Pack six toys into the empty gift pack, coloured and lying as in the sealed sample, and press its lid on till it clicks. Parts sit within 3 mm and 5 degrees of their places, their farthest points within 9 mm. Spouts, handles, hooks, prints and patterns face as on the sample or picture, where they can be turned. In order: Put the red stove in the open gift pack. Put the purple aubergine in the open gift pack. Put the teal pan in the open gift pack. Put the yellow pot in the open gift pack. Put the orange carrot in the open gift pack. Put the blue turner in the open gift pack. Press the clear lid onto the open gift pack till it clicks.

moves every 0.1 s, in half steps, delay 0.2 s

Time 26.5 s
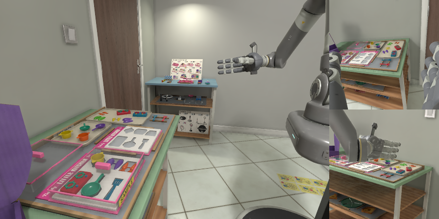C518 R584518479401507487489524596152t500408676i530590678m500590678r470590678e651443419

hold
Ri500503499r500503499
Ri500513494r500513494
Ri500520490r500520490
Ri500528483r500528483
Ri500522485r500522485
Ri500512491r500512491
Ri500506495r500506495
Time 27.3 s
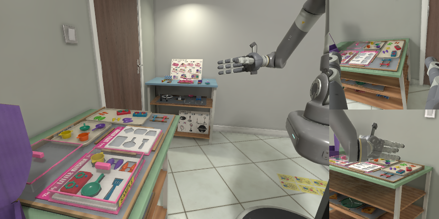C518 R584518480401507487489524596152t500407676i530615665m500590678r470615665e651443419

Ri500503497r500503497
Rt500501500m500499500
R489504493502498496500t500509500i500502498m500491500r500502498
R468508482505494492500t500512500m500488500
R441514468509490488500t500511500m500489500
R420520457515486482500t500509499m500490499
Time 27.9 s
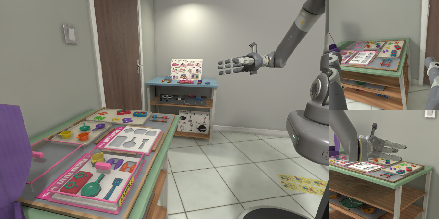C518 R583519479401508486488524596152t500410676i530621660m500587679r470621660e650443419

R409522450515482479500t500507499m500489499
R408524449515482479500t500507500m500489500
R408524449517484478500t500507500m500488500
R408522449517484478500t500507500m500488500
R407522447517484478500t500508500m500488500
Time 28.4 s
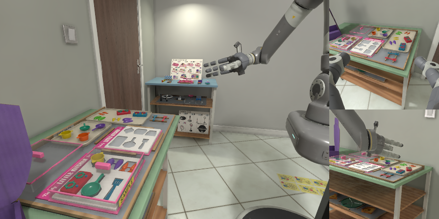C518 R561524467407526474477515596120t500425676i530622660m500568678r470622660e642440414

R407524451517484478500t500508500m500488500
R406524450517484478500t500509500m500488500
R406524450517484478500t500509500m500488500
R408524449517484478500t500509500m500488500
R407524447517484478500t500510500m500489500
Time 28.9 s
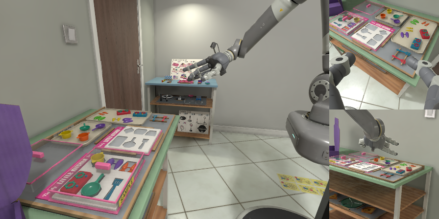C518 R536532453420549466464506593092t500435676i530622660m500550678r470622660e633439410

R405524448517484478500t500510500m500495500
R405524448517482478500t500509500m500496500
R405524448517484478500t500511500e444522532
R405524448517484478500t500512500e435526528
R419520456515486482500t500512500
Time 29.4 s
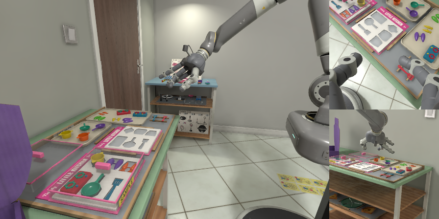C518 R510539438439569462449501586067t500448676i530622660m500538678r470622660e622442414

R437516466512490488500t500503499i500502498m500493499r500502498
R464510480507494493500t500510497i500499501m500480495r500499501
Rt500505499i500503498m500495499r500503498
R500500500t500502500i500504496m500506501r500504496
hold
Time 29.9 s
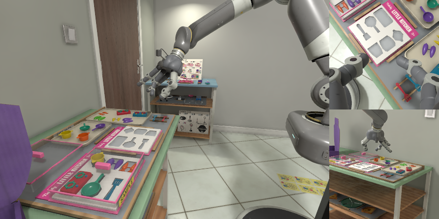C518 R491544427455582465439501579046t500460676i530621660m500529677r470621660e607448419

hold
Ri500504496r500504496 B504500500
B514500500
B528500500
B540500500
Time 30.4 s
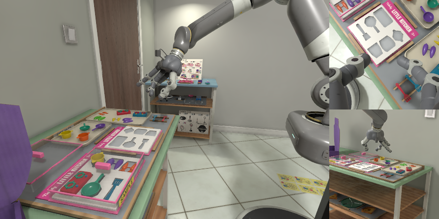C518 R491544428454582465439500579049t500463675i530621660m500535678r470621660e606448419

R497502502 B550500500
B556500500
B560500500
B559500500
B556500500
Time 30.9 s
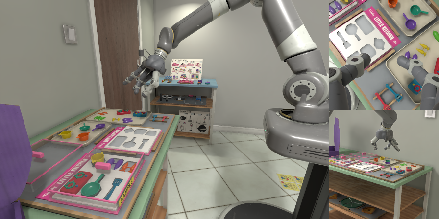C518 R470544438454582465439500579049t500463676i530621660m500535678r470621660e586448429

B549500500
B539500500
B526500500
B512500500
hold
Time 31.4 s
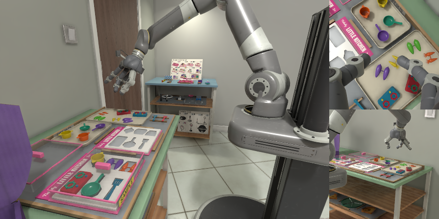C518 R444545450455582465439500579049t500463676i530621660m500535678r470621660e560448442

hold
hold
hold
R498510513504504495500m500501500
R497520525509508488500
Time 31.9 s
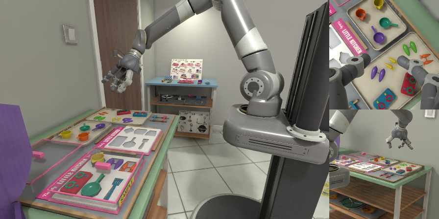C518 R441544451454582465439500579049t500463676i530621660m500535678r470621660e557448443

R492532537514512480500
R491540547516514476500
R492544552518516475500
R492544552517516473500
R491542550516516472500
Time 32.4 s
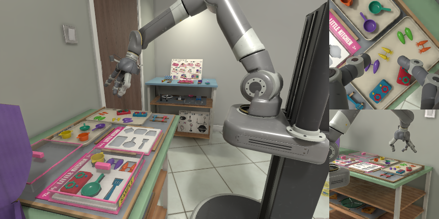C518 R440551460463590476446501584050t500463676i530621660m500536678r470621660e550451443

R491544550516516472500
R491546547516514472500
R491544543515512474500
R493544535510510482500
R497540525505506490500
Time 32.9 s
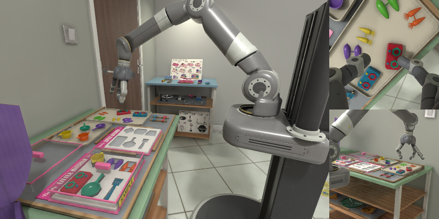C518 R439564474486599493459501591050t500463676i530621660m500536678r470621660e533462443

R499524514
hold
hold
hold
R500516500
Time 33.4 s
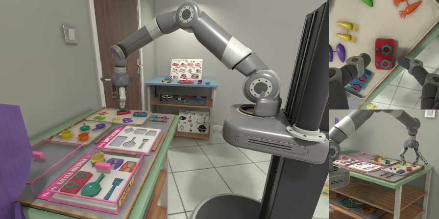C518 R438572480495600498464500593050t500463676i530621660m500536678r470621660e526469444

R500532500
R501536502
R501530502
R500522500
R500516500
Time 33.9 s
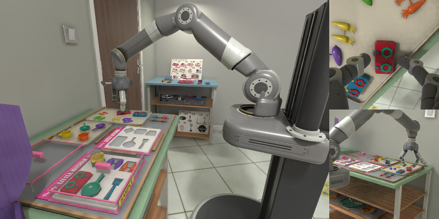C518 R438577480495600498464500593050t500463676i530621660m500536678r470621660e524471444

R500508500
hold
R500500500
hold
hold
R500502500
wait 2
Rt500504500i500504497m500496500r500503497
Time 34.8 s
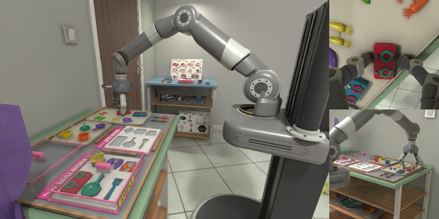C518 R438581480495600498464500593050t500463676i530621660m500536678r470621660e524472445

hold
Rt500504500
Rt500504500m500496500r500504496
Rt500504500m500496500
Rt500504500m500496500
Rt500501500m500499500
Rt500502499i500495504m500496499r500502498
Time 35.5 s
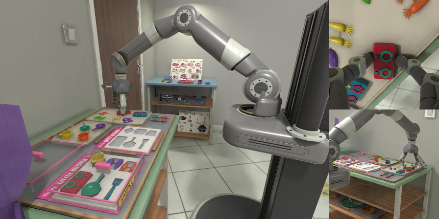C518 R438581480495600498464500593041t500467676i530625657m500531678r470620661e524472445

R501490497i500493506r500499500
R500468493t500503499i500493506m500495499r500499501
R504454472499494503500t500503500i500492506
R513458441497486507500r500501499
R517474424495480510500
R517486424492476514500i500496502
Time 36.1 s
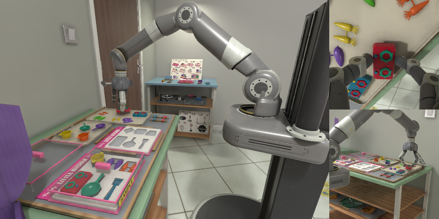C518 R438575478494600498462500593040t500467675i530617663m500530678r470617664e526469443

R516496430490474518500i500497502r500498501
R517502431486472520500r500497502
R517502429485472518500r500496503
R515502425486470516500r500496503
R514502419487468510500
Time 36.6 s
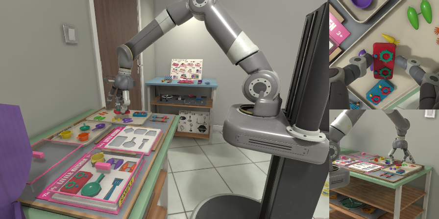C518 R442572457481597487442499581040t500467676i530611667m500530678r470615665e538457440

R515502413493468504500
R516502411500468500500
R514502412506468494500
R513502417513470490500
R513502422517470490500e483498461
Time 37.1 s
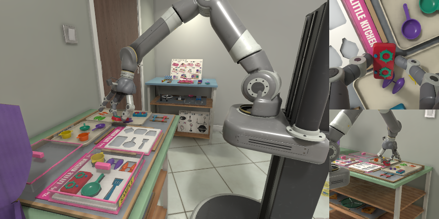C518 R447572434480595475420499560040t500467676i530611668m500530678r470611668e543454439

R512500424519472489500
R512500427522474489500
R511504423521474492500
R514504416516474495500
R515510425510480496500
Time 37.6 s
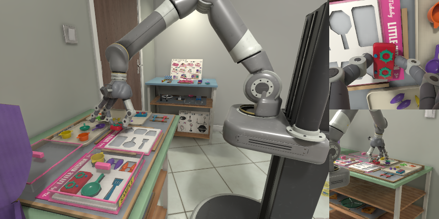C518 R450573412495599487407500536040t500467676i530611668m500530678r470611668e538453427

R511516442506490499500
R506516464
R503508486
hold
R501500502497500499500
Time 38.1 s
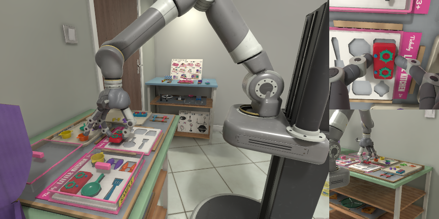C518 R454576395499600496402500522040t500467676i530611668m500530678r470611668e535454418

R500500500
hold
R497502499
R497508499
R497512499
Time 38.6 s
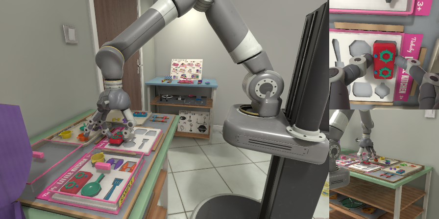C518 R454576395499600495402500522040t500467676i530611668m500530678r470611668e535454418

R498510501
hold
R500502500
hold
hold
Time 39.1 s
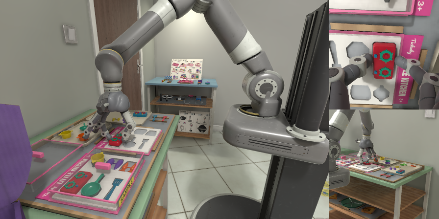C518 R453579395499600495402500522040t500467676i530611668m500530678r470611668e533455419

hold
Rt500501500m500498500
Rt500501500m500499500
Rt500498500m500501500
Rt500497500m500502500
hold
Ri500501499r500501499
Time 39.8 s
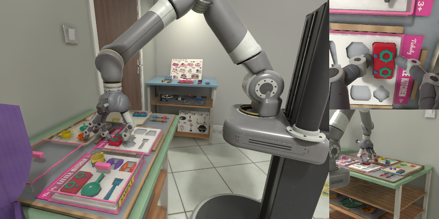C518 R453579395499600495402500522041t500467676i530611668m500531678r470611668e533455419

Ri500507495m500501500r500507495
Ri500510493r500510492
Ri500510493r500510492
Ri500507494r500507494
Ri500504496r500505496
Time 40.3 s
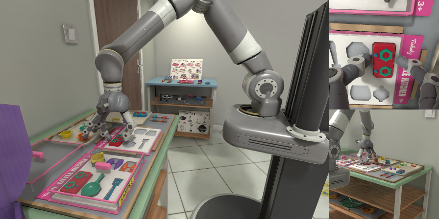C518 R453579395499600495402500522045t500464676i530616664m500533678r470616664e533455419

R500490507t500502499m500498499
R500474519t500504499i500497502m500495499r500497503
R497468537497494502500t500502500i500501499m500499500r500500499
R496474559488486503500t500503500i500498503m500497500r500498501
R495484573479480504500i500503498m500499501r500502498
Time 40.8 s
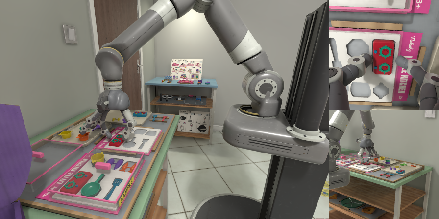C518 R453576396499600495402500522042t500466676i530623658m500531677r470624658e535454419

R495490576473480502500i500501500m500497500r500503497
R495494576475478501500t500499500i500502498m500501500r500506495
R493494577477476500500t500501500m500501500
R493494581478476499500i500501499
R491494590483474499500t500501500i500504496
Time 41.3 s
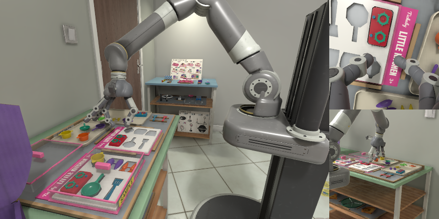C518 R452571415499597476400500504037t500468676i530624658m500529678r470620661e538455435

R492494594490470499500
R493494596497470499500
R494494593503472501500
R493498591504472500500
R493506577503478501500
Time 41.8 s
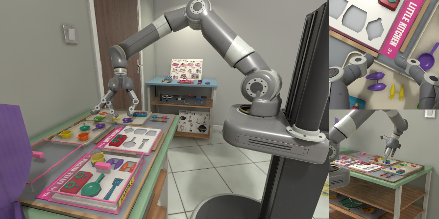C518 R450569439508593465403500478038t500469676i530622659m500530678r470625657e534466451

R494514555
R498514532502498499500
R500508512
hold
hold
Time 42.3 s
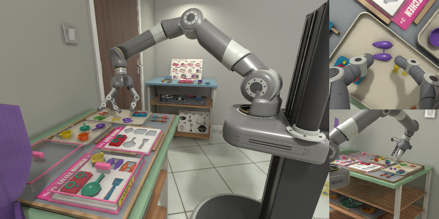C518 R449571457513594468407500463038t500469676i530622659m500530678r470625657e530474457

hold
R500516500
R502530499
R502534499
R500530500e498512513
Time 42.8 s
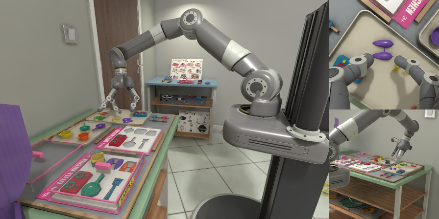C518 R448573458513594468407500463038t500469676i530622659m500530678r470625657e530475457

R500524500
R501518502
hold
hold
R500500500
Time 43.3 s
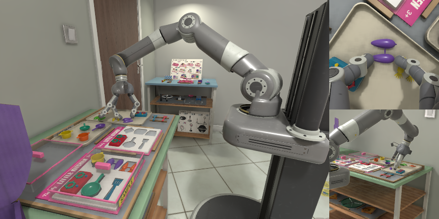C518 R449580458513594468407500463038t500469676i530622659m500530678r470625657e529478460

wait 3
R500502500
hold
Rt500499500
hold
hold
Rt500504500i500503498m500496500
hold
Rm500496500
Rt500504500m500496500
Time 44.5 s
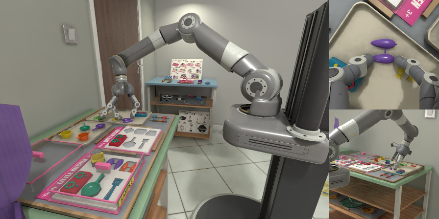C518 R449581457513594469407500463037t500469675i530623659m500529678r470625657e529478459

Rt500504500m500496500
Rt500504500m500496500
Rt500504500m500495500
Rt500504500m500501500
Rt500505500m500501500
hold
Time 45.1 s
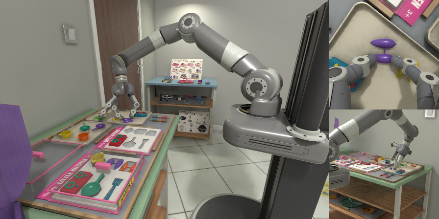C518 R449581458513594469407500463026t500473676i530624657m500523678r470625657e529478459

Rt500505500
Rt500505500
Rt500506500
Rt500502499m500496499
Rt500502499i500496503m500495499r500498502
Ri500494505m500494498r500497503
R504494495498502501500i500494505r500496503
R511478487498506501500r500497503
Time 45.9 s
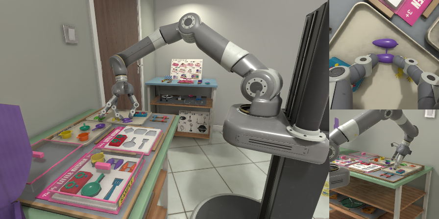C518 R449580458513594469407500463026t500477676i530624658m500526679r470624657e529478459

R514470480500514500500i500497503r500498502
R517478478500526500500i500497502r500496503
R517488478500534500500r500498501
R518492480500536500500
R515494479500536500500
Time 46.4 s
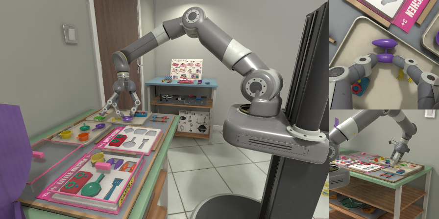C518 R451576454509594467403500474026t500476676i530617663m500526678r470620662e533471458

R515496479500536500500
R516496481500536500500
R516498481500536500500
R516498481498536501500
R516498481498534501500
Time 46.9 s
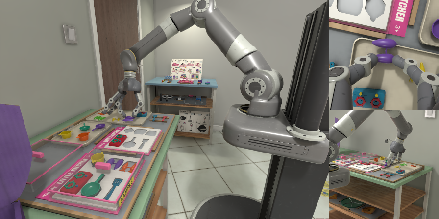C518 R456574448497594466400500509026t500476676i530615664m500526678r470613667e542461453

R516498481500534500500
R515498479500536500500
R514498477500536500500
R515498479500536500500
R517498478500536500500
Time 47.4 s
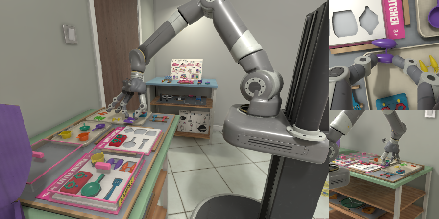C518 R460574442485594469409500543026t500476676i530615664m500526678r470613667e549453446

R517498478500534500500
R515500479500534500500
R514500480500536500500
R515498479500536500500
R517498478500536500500
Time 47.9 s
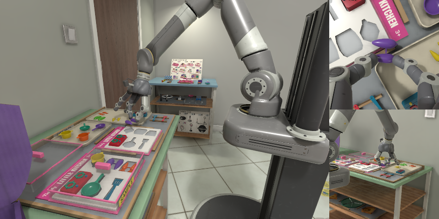C518 R464574437476594476429500571026t500476676i530615664m500526678r470613667e555447437

R515498479500536500500
R514498477500534500500
R514500477502534499500
R515500479502536499500
R515498479500536500500
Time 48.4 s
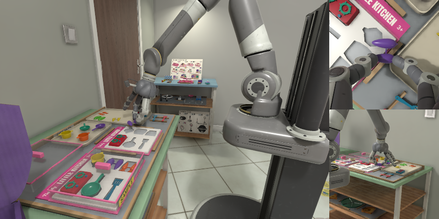C518 R468574431469594485458500591026t500476676i530615664m500526678r470613667e561442426

R515500479500536500500
R514500477500536500500
R514500477500536500500
R514500477500536500500
R514502477500536500500
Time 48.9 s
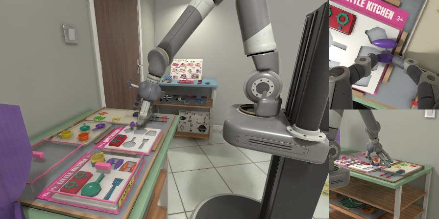C518 R472574425466594497492500600026t500476676i530615664m500526678r470613667e565439417

R516506476502530499500
R520514471502520499500
R517514478500510500500
hold
R502502499
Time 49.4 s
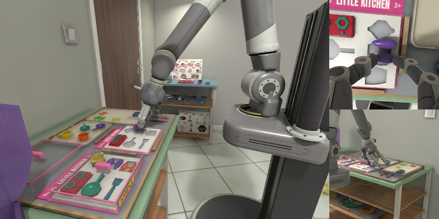C518 R476575418466594507520499598026t500476676i530615664m500526678r470613667e567438410

R500500500499500498500
hold
R500500500
R501504497
R500510496
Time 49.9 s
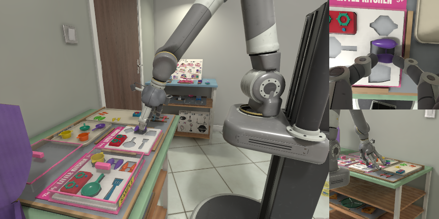C518 R477576417467594507522500598026t500476676i530615664m500526678r470613667e567438409

R501512497
R501510497
R502506499
hold
R500500500
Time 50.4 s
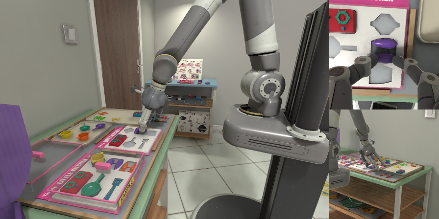C518 R477578417467594507522500598026t500476676i530615664m500526678r470613667e565439409

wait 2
Rt500502499i500501500m500496499r500507495
Rt500499499i500504497m500498499r500508494
Rt500496499i500508494m500500499r500506495
Rt500495500i500508494m500501500r500505496
Rt500495500m500502500r500506495
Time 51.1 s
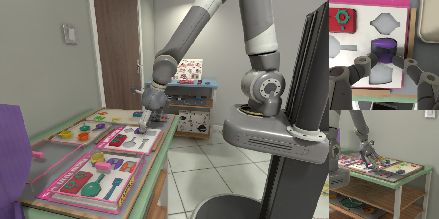C518 R477578416467594507522500598026t500476676i530618663m500525678r470618663e565439409

Rt500497500
Ri500501499r500503497
Ri500502498
Rr500502498
Rr500504497
hold
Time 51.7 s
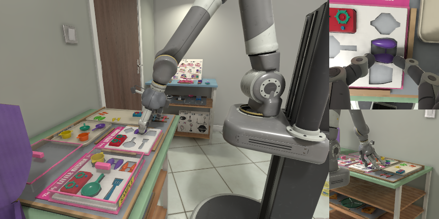C518 R477578416467594507522500598033t500471676i530623659m500527678r470622659e565439409

R491490501t500499500m500502500r500502498
R476474503
R453468508501502502500
R421474513500504504500t500499500
R400484517500504504500
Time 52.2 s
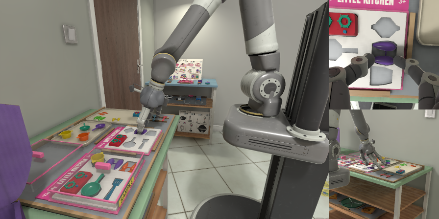C518 R475576417467594507522500598035t500470676i530623659m500528678r470625657e565439409

R394490515500504504500
R394490515500504504500e432528511
R394492515501504506500e432532511
R394494518501506506500
R394492515501506506500
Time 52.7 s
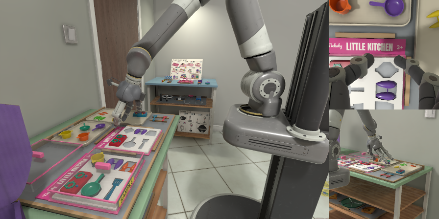C518 R449571420464593509525500597036t500469676i530623659m500529678r470625657e550444411

R394492515501504506500
R397496516501504506500
R412504514
R435514509500502504500
R462516507
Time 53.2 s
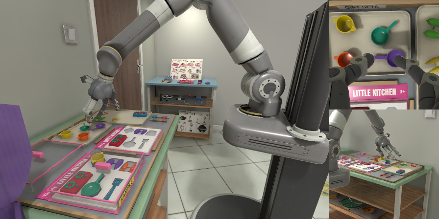C518 R420569425461591512530500595036t500469676i530623659m500529678r470625657e531456412

R485508502
hold
hold
hold
R500516500
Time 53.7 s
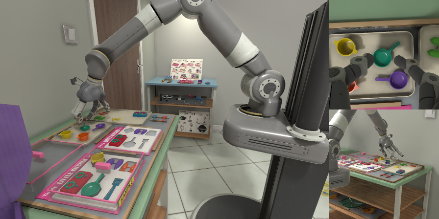C518 R410572426460591512531501595036t500469676i530623659m500529678r470625657e524462413

R500532500
R500534500
R500522500
R502512499
hold
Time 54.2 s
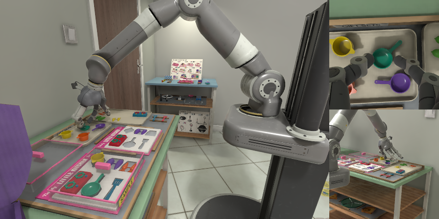C518 R410577426460591512531501595036t500469676i530623659m500529678r470625657e522463412

hold
hold
Rt500505500i500502498m500495500
hold
Rt500505500m500495500
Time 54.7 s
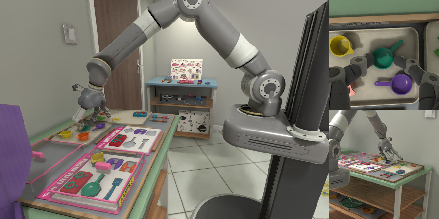C518 R410579426460591512531501595036t500469676i530623659m500529678r470625657e522464412

Rt500505500m500495500
Rt500505500m500495500
Rt500505500m500495500
Rt500505500m500495500
Rt500502500m500499500
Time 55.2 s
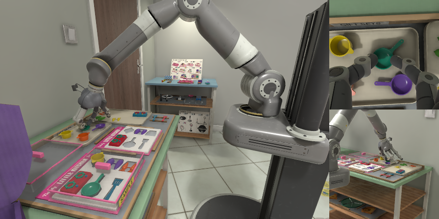C518 R410578426460591512531501595021t500477676i530622660m500521678r470625657e522464412

Rt500503499i500502498m500495498r500498502
Ri500499501r500494505
R507490496i500497502r500493506
R519472489i500497502r500494505
R541466475500508500500i500497502r500494505
R567474457500522500500i500494504r500495504e548458452
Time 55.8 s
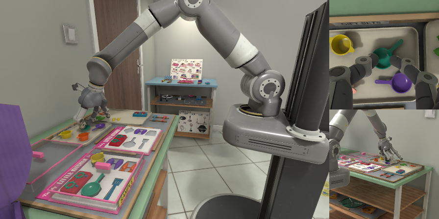C518 R411577426460591512531501595019t500478676i530619662m500520678r470619662e522463412

R584486442502532499500i500493505e554460434
R589492439502536499500
R589496439502536499500
R592496439502536499500
R592498439502538499500
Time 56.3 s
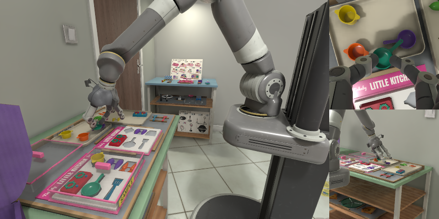C518 R431572413463590522553501585019t500478676i530612667m500520678r470614666e536453399

R590498440501538497500
R587498440501536497500
R588500441502536499500
R578506448502528499500
R559516462501514497500e527500464
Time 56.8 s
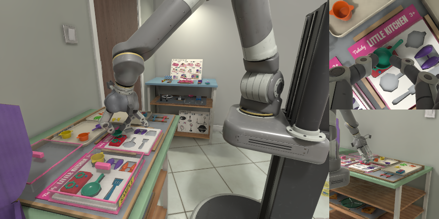C518 R456571396473591533579501562019t500478676i530611667m500520678r470614666e550447385

R534516479499506498500e519504462
R513508490
hold
hold
hold
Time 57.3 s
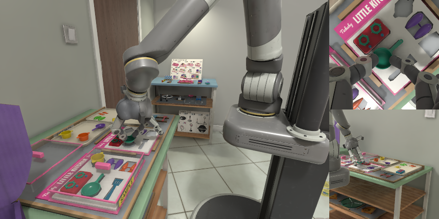C518 R467574389477591535585501553019t500478676i530611667m500520678r470614666e557447377

R502508499
R502516499
R501516497e496510482
R499512498
R500506500
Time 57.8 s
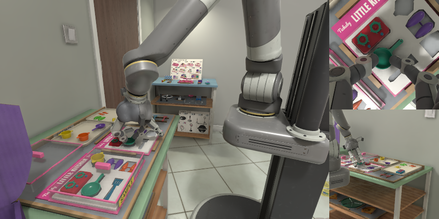C518 R468576389477591535585501553019t500478676i530611668m500520678r470614666e556447376

hold
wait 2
Rt500502499i500501499m500496499r500501499
Rt500499499i500506496m500500499r500505496
Rt500496500i500512491m500504500r500509492
Rt500495500i500512490m500505500r500510492
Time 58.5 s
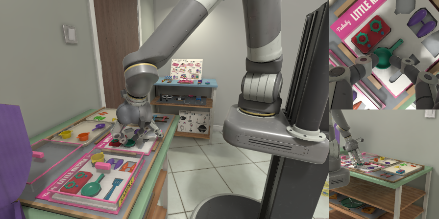C518 R467577389477591535585501553019t500478676i530611667m500520678r470614666e556448374

Ri500508493
hold
Rt500499500
hold
hold
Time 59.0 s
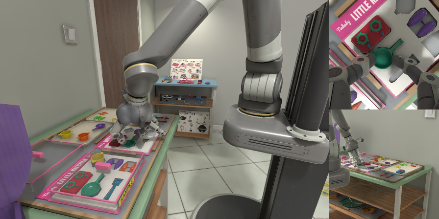C518 R467577389477591535585501553029t500473676i530624657m500525678r470624657e556448374

hold
R488484503t500492500m500508500
R472468508500496500500t500490500m500510500e503500498
R451470516502484499500
R436482518503474501500
R429490522501468502500
R433494520501466502500
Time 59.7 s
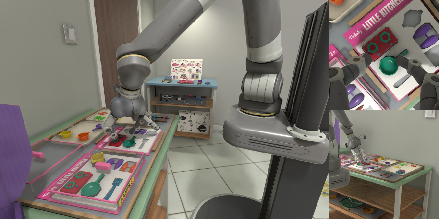C518 R459572391474590534580500560046t500464676i530624657m500534678r470624657e555449375

R434494522501466502500
R433496520498464501500
R433496520498464501500
R435494521499466503500
R434496519499466503500
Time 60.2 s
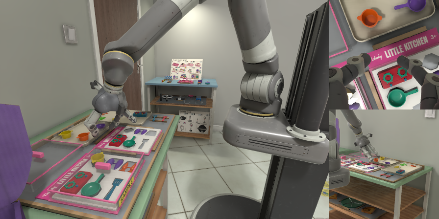C518 R440571396464590524556500583049t500463676i530624657m500535678r470624657e546451381

R433496520499464503500
R434496522499464503500
R435496521499466503500
R433496520499466503500
R431496521499464503500
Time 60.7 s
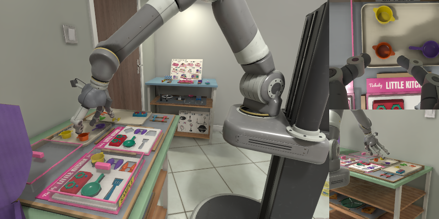C518 R421569402457590512526500597049t500463676i530624657m500535678r470624657e535454393

R431498521498466501500
R431502521498470501500
R442512517499480503500
R458520512498492501500
R479512504498498501500
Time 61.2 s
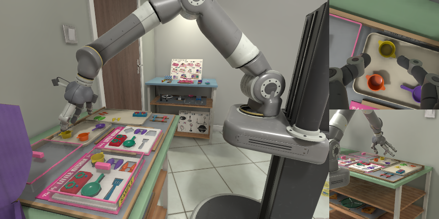C518 R402569407455589499496499600049t500463676i530624657m500535678r470624657e523463409

hold
hold
hold
R500516500
R498528501
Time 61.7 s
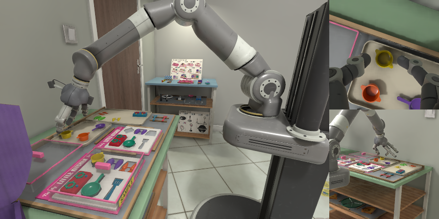C518 R398571408455589497493500600049t500463676i530624657m500535678r470624657e519467412

R500530500
R501526502
R501518502
R500514500
R500508500
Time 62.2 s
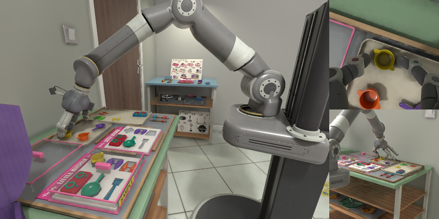C518 R398578408455589497494500600049t500463676i530624657m500535678r470624657e517470412

hold
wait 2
Rt500506500m500495500
hold
Rm500495500
Rt500506500m500495500
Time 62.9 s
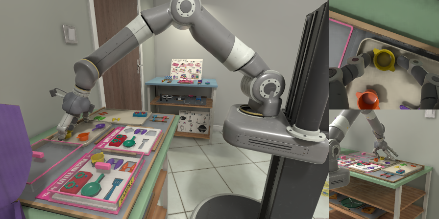C518 R398580408455589497494500600047t500464676i530624657m500534678r470624657e516470412

Rt500506500m500495500
Rt500506500m500495500
Rt500502499i500499501m500496499r500499500
Ri500496504r500498502
R505490501i500495504r500497502
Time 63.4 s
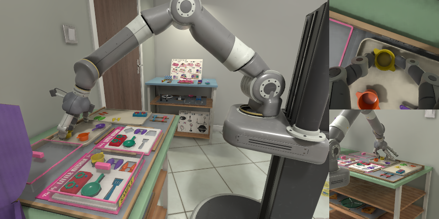C518 R398579408455589497494500600035t500471677i530624657m500529679r470624657e516470412

R514468503i500494505m500497499r500499501
R537458508500494500500i500495504
R569466514500486500500r500497503
R590482520500478500500i500498502r500499501
R600492521500474500500e567452560
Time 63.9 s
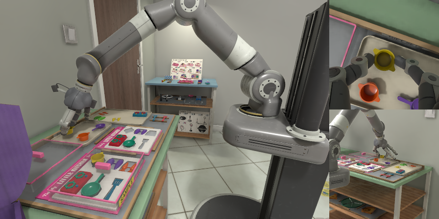C518 R402574409454589496492500600035t500470676i530618662m500528678r470621660e520465413

R602498522499474498500
R602500522499474498500
R601500520499472498500
R600500521499472498500
R598502522499474498500e563478534
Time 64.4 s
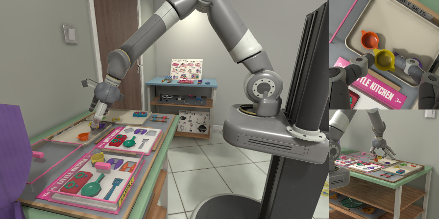C518 R429572414456589487470499595035t500470676i530616664m500528678r470620661e539452427

R597504520498474497500e560480529
R586510518498480497500
R563516515499488498500
R537516508
R515510502
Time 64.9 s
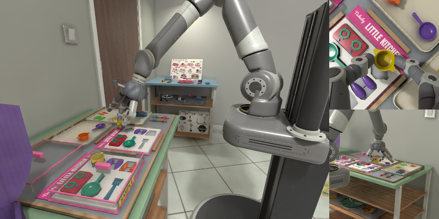C518 R455573420460589477448499586035t500470676i530616664m500528678r470620661e557446436

hold
R501500502
hold
R500504500
R500512500500502500500
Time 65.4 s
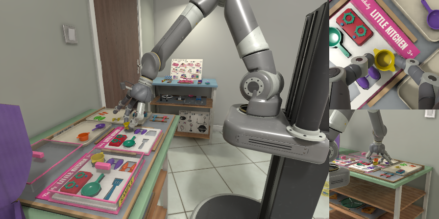C518 R460575421461589476446499584035t500470676i530616664m500528678r470620661e559446438

R501518502
R502516499
R502510499
hold
R500500500
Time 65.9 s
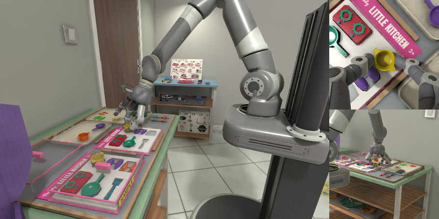C518 R461578421461589476447499585035t500470676i530616664m500528678r470620661e557447439

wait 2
Rt500501500m500498499
Rt500501500m500499500
Rt500499500m500501500
Rt500497500m500503500
Rt500495500m500504500
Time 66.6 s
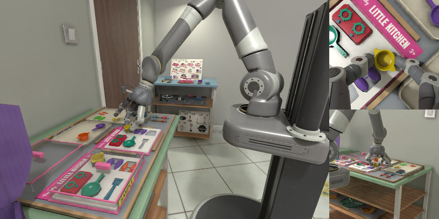C518 R461579421461589476447499585036t500470676i530616664m500529678r470620661e557447439

hold
Ri500504497r500502498
Ri500506495r500503497
Ri500506495r500504496
Ri500504496
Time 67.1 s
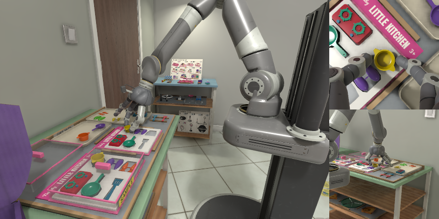C518 R461579421461589476447499585044t500465676i530619662m500533678r470620661e557447439

Ri500504496
hold
Ri500503497
R498490504t500508500i500504496m500492500r500505495
R491470512t500513500m500487500
R477460528500498500500t500509500m500492500
R456466555502490496500t500503499i500503497m500496499r500504497
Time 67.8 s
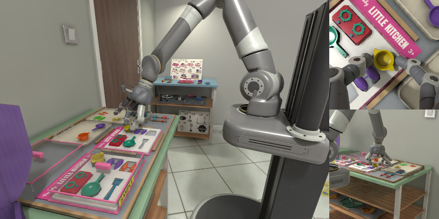C518 R460577422461589477447499585038t500468676i530620661m500529679r470619662e557447439

R438478575504484495500t500503500i500505496m500497500r500505495
R433490583507482496500t500503499i500504496m500496499r500504496
R433494583507482496500i500503498r500500499
R433496583507480496500t500502500i500504496m500499500r500502498
R433498586508480498500t500501500i500503497m500498500r500501500
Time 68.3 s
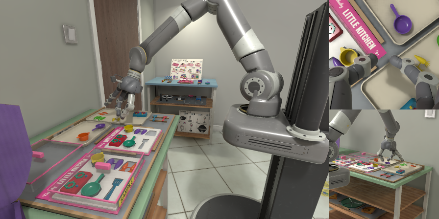C518 R446570439467591476437498578021t500476676i530621661m500520678r470623658e552451444

R433496583508482498500i500499500r500498502
R432494581508482498500i500502499r500501500
R432494581510482496500t500501500m500501500
R436496579509482499500
R441498571507484500500
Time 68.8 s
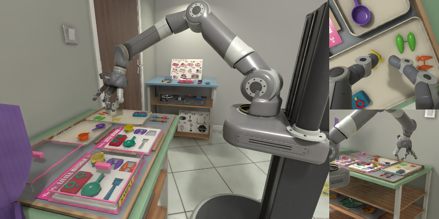C518 R428569462476594476423497564017t500477675i530623658m500518678r470623658e536467455

R448502565507488500500
R457510552505494501500
R467516539503498501500
R483512522
R493504507501500502500
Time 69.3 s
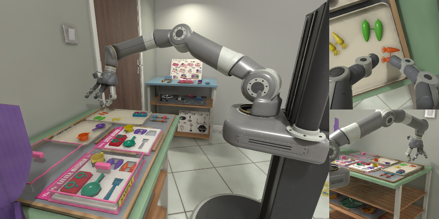C518 R414570479480595478416495555018t500478675i530625657m500519678r470625657e520488459

hold
R500498500
R500502500
R500514500
R500530500
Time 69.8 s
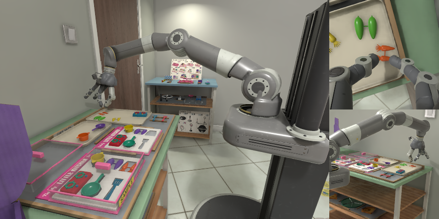C518 R412571481479595479416494554018t500478675i530625657m500519678r470625657e517493459

R500536500500498500500
R500530500
R500522500
R500518500
R500510500
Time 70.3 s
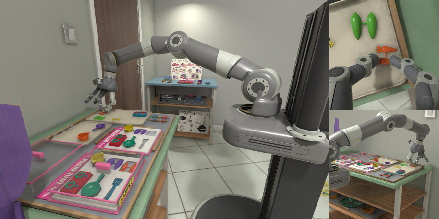C518 R412579481479595478416494554018t500478675i530625657m500519678r470625657e517495460

hold
hold
Rt500504500m500496500
hold
Rm500496500
Rt500504500m500495500
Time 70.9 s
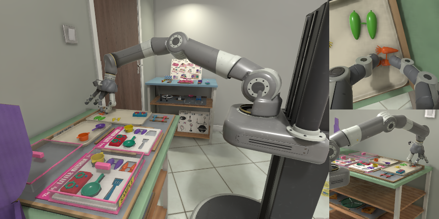C518 R412580481479595478416494554015t500480675i530625657m500518678r470625657e517496460

R500502500
Rt500503501m500495500
Rt500503501m500495500
Rt500504500m500495500
Rt500505500m500496500
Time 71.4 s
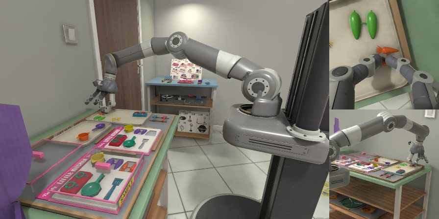C518 R412580481479595478416494554004t500484676i530625657m500512678r470625657e517496460

Rt500501500m500499500
Rt500502499i500497503m500497498r500497502
Ri500495505r500496504
R505496497r500494505
R515478486i500498502r500494505e521468504
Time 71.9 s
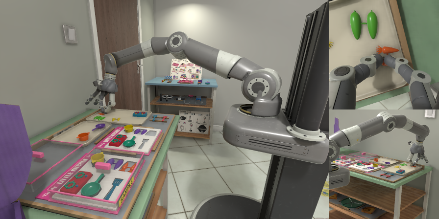C518 R412580481479595478416494554001t500486676i530624658m500510678r470623658e517496460

R527466474500506500500
R542470461498514501500
R552482452498518501500
R560488445498524501500
R562492441497532502500
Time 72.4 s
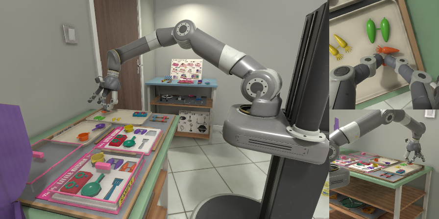C518 R420575474477595479420494559001t500486676i530620661m500510678r470617663e524484460

R566496436497534502500
R568496435497536502500i500499500r500499501
R570496434497536502500
R570498434498536501500
R568498435499536498500
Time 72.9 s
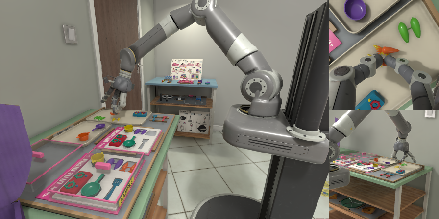C518 R437573458469594486443493582001t500486676i530618663m500510678r470616664e541461450

R568496435499536498500
R568496435499536498500
R568496435501536497500
R565496434500536496500
R565496434499536494500
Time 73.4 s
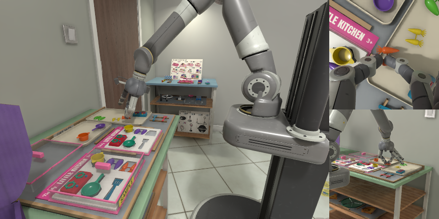C518 R456572440465594497475494597001t500486676i530614666m500510678r470616664e554446430

R565496437500536493500
R565496437501536495500
R566498436501534495500
R570504434500530496500
R557514444500522496500
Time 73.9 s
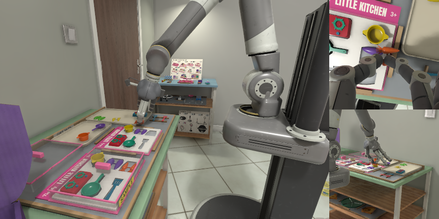C518 R475571422470595509509494599001t500486676i530614666m500510678r470616665e567439413

R540528462
R520526479499502498500
R507512493
R502502499
hold
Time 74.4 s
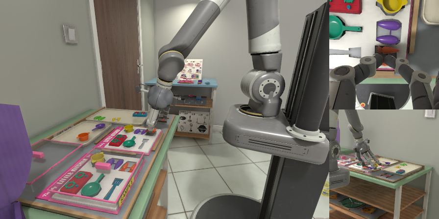C518 R486575411473595512522494597001t500486676i530614666m500510678r470616665e572437408

hold
R499504498
R500510496
R498512497
R500510500
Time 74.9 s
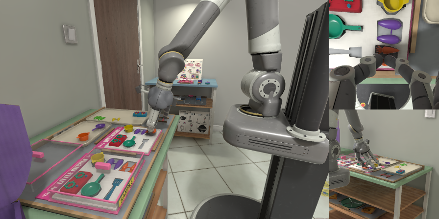C518 R486576411473595512522494597001t500486676i530614666m500510678r470616665e572438408

R500506500
hold
hold
Ri500505496r500501499
Rt500501499i500509493m500498499r500502498
Rt500498500m500502500r500505496
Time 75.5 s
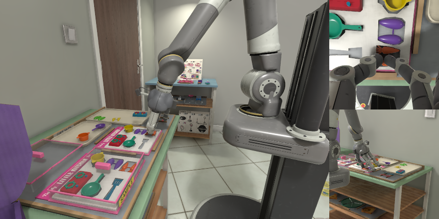C518 R486578411473595512522494597001t500486676i530614666m500510678r470616665e570438408

Rt500496500i500509493m500506500r500508494
Rt500495500m500507500r500507494
Ri500504497
Rr500502498
Rr500504496
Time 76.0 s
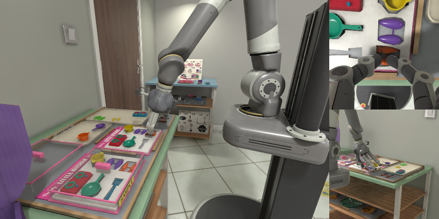C518 R486578411473595512522494597010t500482676i530623659m500515678r470623659e570438408

hold
Rr500504496
hold
Rr500504496
hold
Rt500499500m500501500
R501490509t500491500m500510500
R500474519t500482500m500518500
R501466544499498503500t500477500m500523500
R502470572499496505500
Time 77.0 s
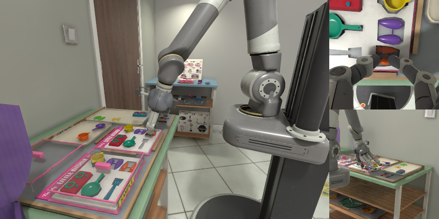C518 R486577411473596512522494597017t500479676i530624658m500519678r470622659e571438408

R503480589497494507500
R503486597497492507500
R503488597497492507500
R503488597498492504500
R502490595498492504500
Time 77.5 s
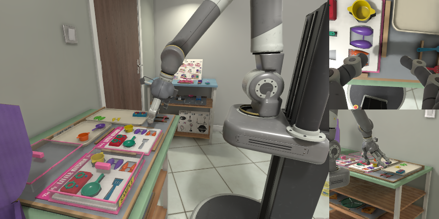C518 R486571431468594509518497598061t500457676i530624658m500541678r470622659e578437411

R502494595498492504500
R502502581498494501500
R502514557
R501516532
R501506513501500502500
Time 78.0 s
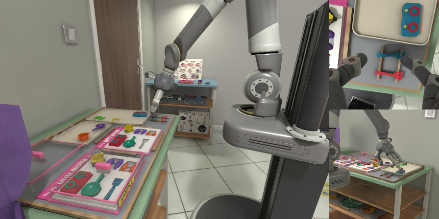C518 R487569456465593503511501599062t500456676i530624658m500542678r470622659e574438417

R501500502
hold
hold
R499516498
R498530497500498500500
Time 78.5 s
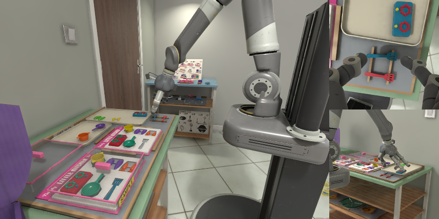C518 R487571460464593503511501599062t500456676i530624658m500542678r470622659e572438419

R498534497
R499530498500498500500
R502524499
R500518500
R500508500
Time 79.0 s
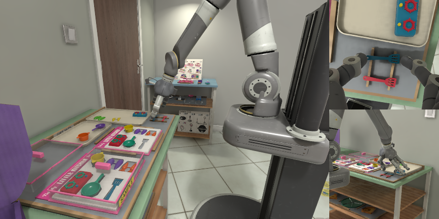C518 R487577460464593503509501600062t500456676i530624658m500542678r470622659e567440422

hold
hold
Rt500505500m500495500r500503497
hold
Rt500505500m500495500
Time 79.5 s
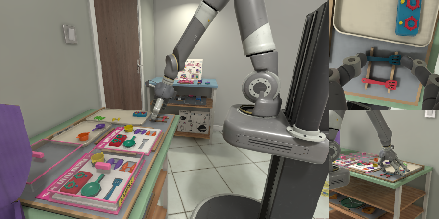C518 R487580460464593503509501600062t500456676i530624658m500542678r470622659e566440424

Rt500505500m500495500r500503497
Rt500505500m500495500
Rt500505500m500495500
Rt500505500m500495500
Rt500502499i500500499m500497499r500503497
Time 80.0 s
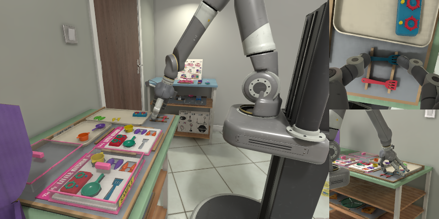C518 R487580460464593503509501600048t500463676i530624658m500534678r470621661e566440424

R500492493i500498501r500501499
R499474479i500498502r500501499
R494466452500502500500r500501499
R490476419502504499500i500502499r500501499
R488488400502506499500
R488496392500506500500
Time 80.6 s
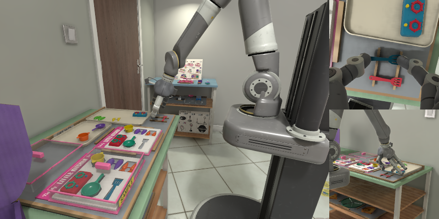C518 R486575454464593503510501600048t500463676i530619662m500535678r470618663e570439419

R489498394498506501500i500498502
R490500396498506501500i500497503
R489500394499506498500
R488500392499508498500i500501499
R489500394498508501500
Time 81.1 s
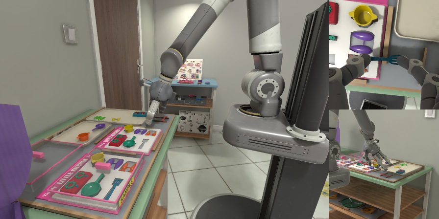C518 R483574426464593505515500599048t500463676i530619662m500535678r470617664e574437411

R489502394498506501500
R490508407500506500500
R493516431
R497516457
R498508482
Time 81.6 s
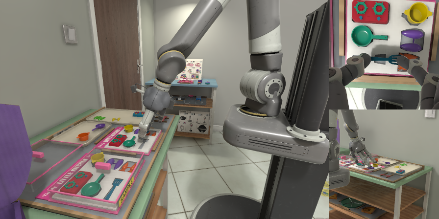C518 R480574397465593508521500598048t500463676i530617664m500535678r470617664e571438404

hold
hold
hold
hold
R500508500
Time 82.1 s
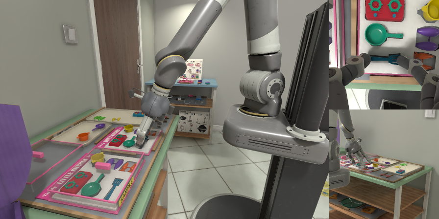C518 R480576392465593508522500598048t500463676i530617664m500535678r470617664e568439403

R500516500
hold
hold
R501498502
hold
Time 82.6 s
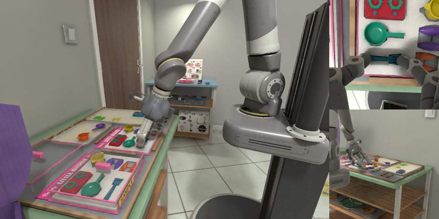C518 R480579392465593508522500598048t500463676i530617664m500535678r470617664e566439402

Rt500502500i500504497r500504496
R500500500t500501500i500505496m500499500r500505496
Rt500498500i500505496m500502500r500507494
Rt500496500i500505495m500504500r500509492
Ri500504496m500505500r500505496
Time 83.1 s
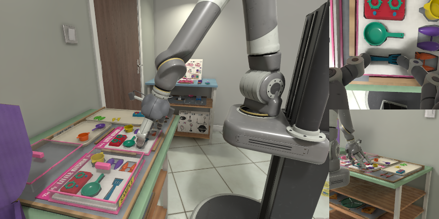C518 R480579392465593508522500598049t500463676i530620661m500535678r470618663e566439402

Ri500504496m500503500r500505496
Rr500503497
hold
hold
R488482496t500508500i500504496m500492500r500502498
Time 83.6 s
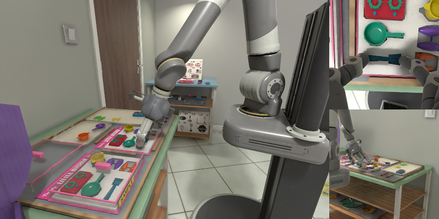C518 R480579392465593508522500598056t500459676i530621660m500539678r470623658e566439402

R473466491t500512500m500488500
R446466481t500512500m500488500e480504505
R422476473499500498500t500501500i500504496m500498500
R409484469t500502499i500502498m500497499r500501499
R406486466t500501500i500504496m500499500r500503497
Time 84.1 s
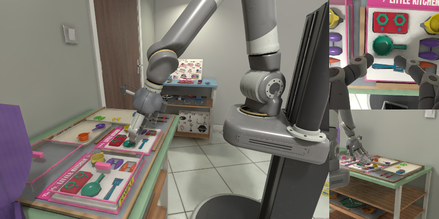C518 R471572389465593508522500598035t500470676i530620661m500528678r470622660e565439403

R406488466t500503500i500503497m500496500r500502498
R407488467i500502498m500497500r500501499
R407488467499500498500i500502499r500500499
R406488466497500495500t500500501i500506494r500505496
R405488467498498492500t500501500i500505496m500498500r500504496
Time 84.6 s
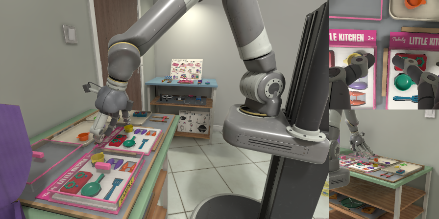C518 R445569379467594508522500598031t500471676i530618663m500525678r470620661e547446400

R406488469496498490500t500503500i500505496m500499500r500507494
R411488470495500489500t500502499i500501499m500498499r500504496
R416488474495500489500t500502499i500498502m500498499r500502498
R422490475496500490500i500500499m500498500r500502498
R429492476499500494500t500501500i500501499r500498502
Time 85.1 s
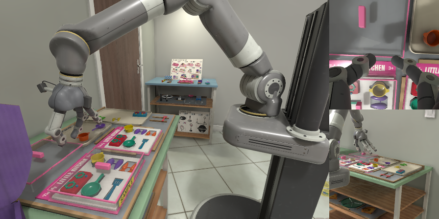C518 R420566370477597505522500598027t500473676i530622659m500523677r470622659e526461396

R434494477497500495500i500500499r500496503
R444502481i500500499m500499500r500495504
R454512486i500505496m500502501r500503497
R473508491i500510491r500506495
Ri500510492
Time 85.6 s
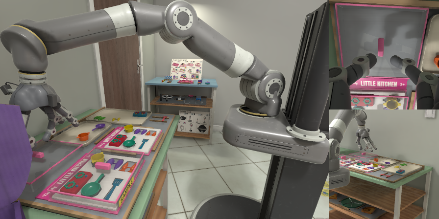C518 R403565364484599503522501598024t500474675i530616664m500521677r470619662e509483391

Ri500505496m500501500
R500500500
hold
hold
R498510501
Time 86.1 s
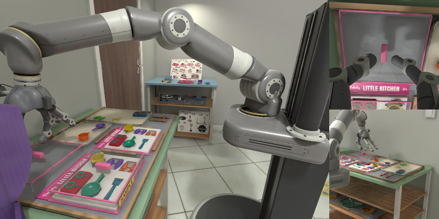C518 R400566363483598503522501598026t500474675i530625657m500524678r470625657e506488390

R496526500
R496534500502502499500
R497530499
R502522499
R503518501
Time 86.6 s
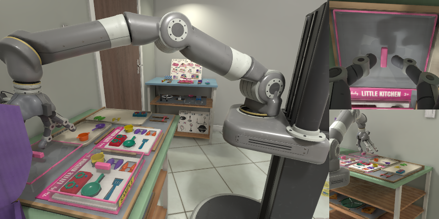C518 R399572363483599504523500597026t500474675i530625657m500524678r470625657e505490389

R500508500
R500504500t500500501
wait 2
Rt500502500m500498500
R500504500t500505500m500495500
R500502500
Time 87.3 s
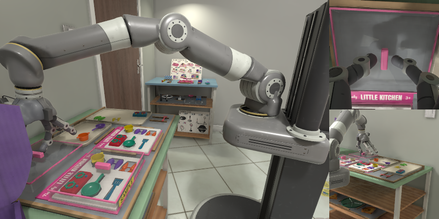C518 R400574363483598504523500597026t500475676i530625657m500524678r470625657e505491389

Rt500505500m500495500
Rt500505500m500495500
Rt500505500m500499500
Rt500505500
Rt500505500m500501500
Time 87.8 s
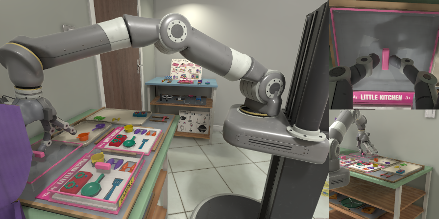C518 R399574363483598504523500597015t500480676i530625657m500519678r470625657e505491389

Rt500505500
Rt500505500
Rt500505500
Rt500506500
Rt500501499m500497499
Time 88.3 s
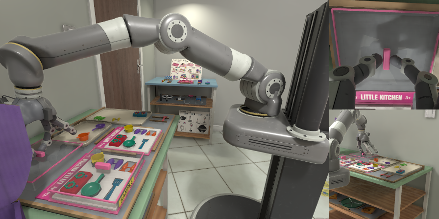C518 R399574363483598504523500597012t500485676i530625657m500521679r470625657e505491389

Rt500503498i500496503m500492497r500496503
Ri500493506m500491497r500493506
Rt500504498i500493506r500493506
Ri500492506r500492506
R504498500i500492506r500492506
R509490499i500492505r500492505
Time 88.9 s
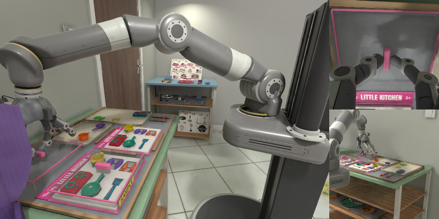C518 R399574363483598504523500597010t500487676i530619662m500520678r470619661e505491389

R508472498i500493505r500492505
R504456500t500502499i500495503m500495498
R500456500i500498501r500499501
R500466500i500501499
R500480500t500503499r500502499
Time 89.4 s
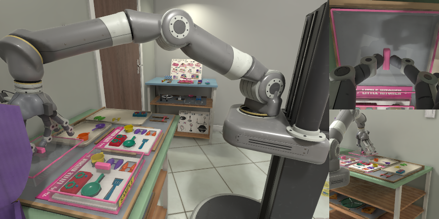C518 R401569363483598504523500597010t500487676i530608669m500520678r470608669e506488389

Rt500504499m500494499
R499500503i500499501m500494498r500499500
Ri500498502r500498501
Ri500497502m500493498r500497502
hold
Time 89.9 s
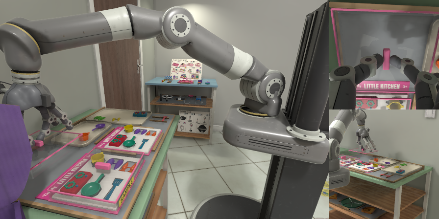C518 R401564363483599504523500597010t500487676i530609669m500520678r470609669e507487389

R508496505
R523490514e518462522
R541484524
R559488534
R569494540
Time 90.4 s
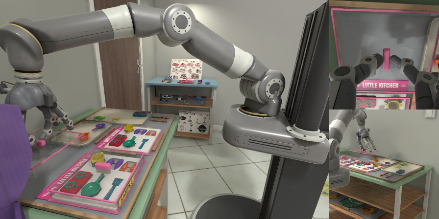C518 R403564364483598504523500597010t500487676i530606671m500519678r470606671e508483391

R573496542
R571498543
R570498542
R570498542
R571498543
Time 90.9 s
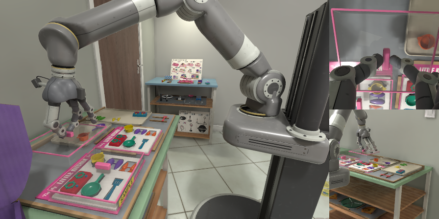C518 R421562375482598504523501597010t500487676i530606671m500519678r470606671e523463399

R570498542
R570498542499498498500
R570498542
R571498543
R570498542
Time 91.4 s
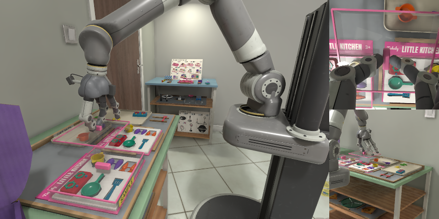C518 R440562387482598503522501598010t500487676i530606671m500519678r470606671e539450405

R570498542
R570502542
R569510540
R560520536
R539530525
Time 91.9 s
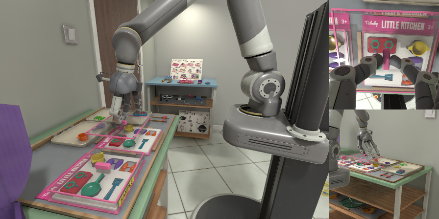C518 R460562399482598503522501598010t500487676i530606671m500519678r470606671e555442409

R522532513
R508518505m500495498
Rt500503499i500501499r500501499
R500498500i500502498r500503498
Ri500503498
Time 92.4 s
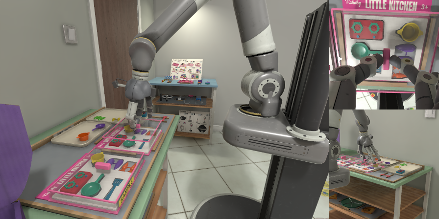C518 R470569404483598503522501598010t500487676i530606671m500520678r470606671e560441410

R499504498i500503498r500503498
R500514496500502500500
R499522494500504500500
R500522496
R502514499
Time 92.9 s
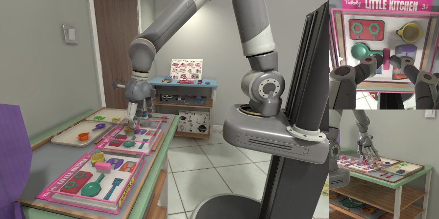C518 R469570404483598503522501597010t500487676i530609668m500520678r470609669e558441410

R501506502
hold
hold
R500506500
R500512500t500504498i500499501m500494498r500499501
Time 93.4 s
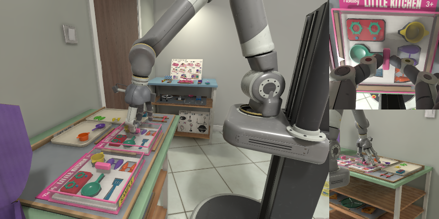C518 R469573403483598503523501597010t500487676i530609668m500520678r470610668e556442410

R501516502i500498502r500498502
R501520502i500497502m500493498r500497502
Ri500497502r500497502
hold
hold
R501506502
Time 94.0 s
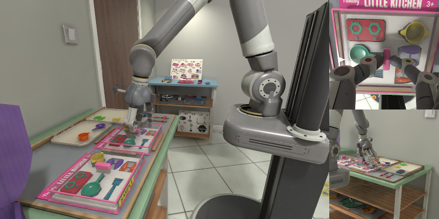C518 R469574403483598503524501597010t500487675i530606670m500520678r470607671e556442410

R501494502
R500492500
Ri500499500r500499500
hold
hold
hold
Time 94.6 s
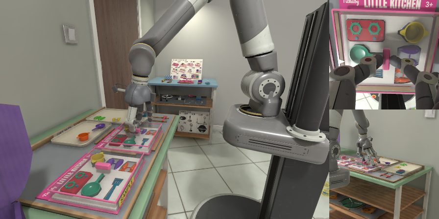C518 R469573403483599503524501597010t500486675i530605671m500520678r470605671e556442410

R503502501
R500504500
R500502500
R500500500
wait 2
Rt500502499m500497499
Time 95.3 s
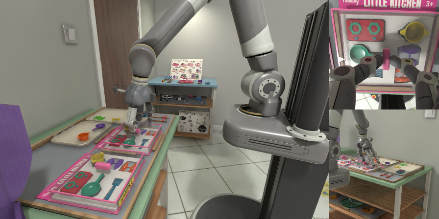C518 R469573403483599503524501597011t500486676i530605671m500520678r470605671e556442410

Rt500499500m500499500
Rt500498500m500502500
Rt500497500m500503500
Rt500496500m500504500
Rt500491500i500506497m500505500r500505497
Ri500511493r500512492
Ri500515490r500513491
Ri500512491r500512491
Ri500509493r500509493
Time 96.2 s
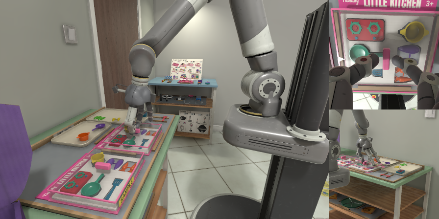C518 R469573403483599503524501597024t500478676i530612666m500525678r470612666e556442410

R500488500t500499500m500501500r500506495
R503468501501500502500
R512446497502500508500i500501499m500499500
R526428493505500516500m500496500r500501499
R539420490505500520500
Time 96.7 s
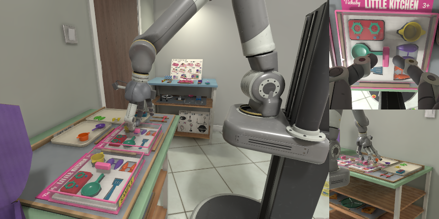C518 R470569403482598504524501597027t500476676i530624658m500526678r470624658e559441409

R545422489505500523500
R543434490505500520500m500499500
R535450493505500516500
R520470495504500510500
R508488498
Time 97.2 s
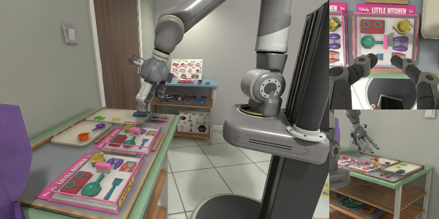C518 R480549401463593508524501597024t500475676i530624657m500522678r470624657e588436406

hold
hold
hold
hold
hold
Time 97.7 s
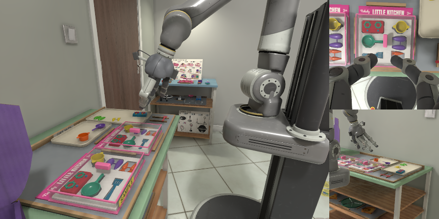C518 R482546401460591509523500597024t500475676i530624657m500522678r470624657e595436406

hold
hold
hold
hold
hold
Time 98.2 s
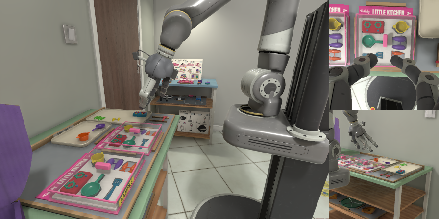C518 R482546401461591509523500597024t500475676i530624657m500522678r470624657e595436406

hold
hold
hold
hold
hold
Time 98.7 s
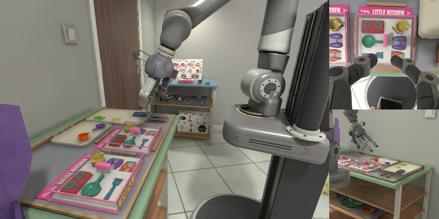C518 R482546401461591509523500597024t500475676i530624657m500522678r470624657e595436406

done
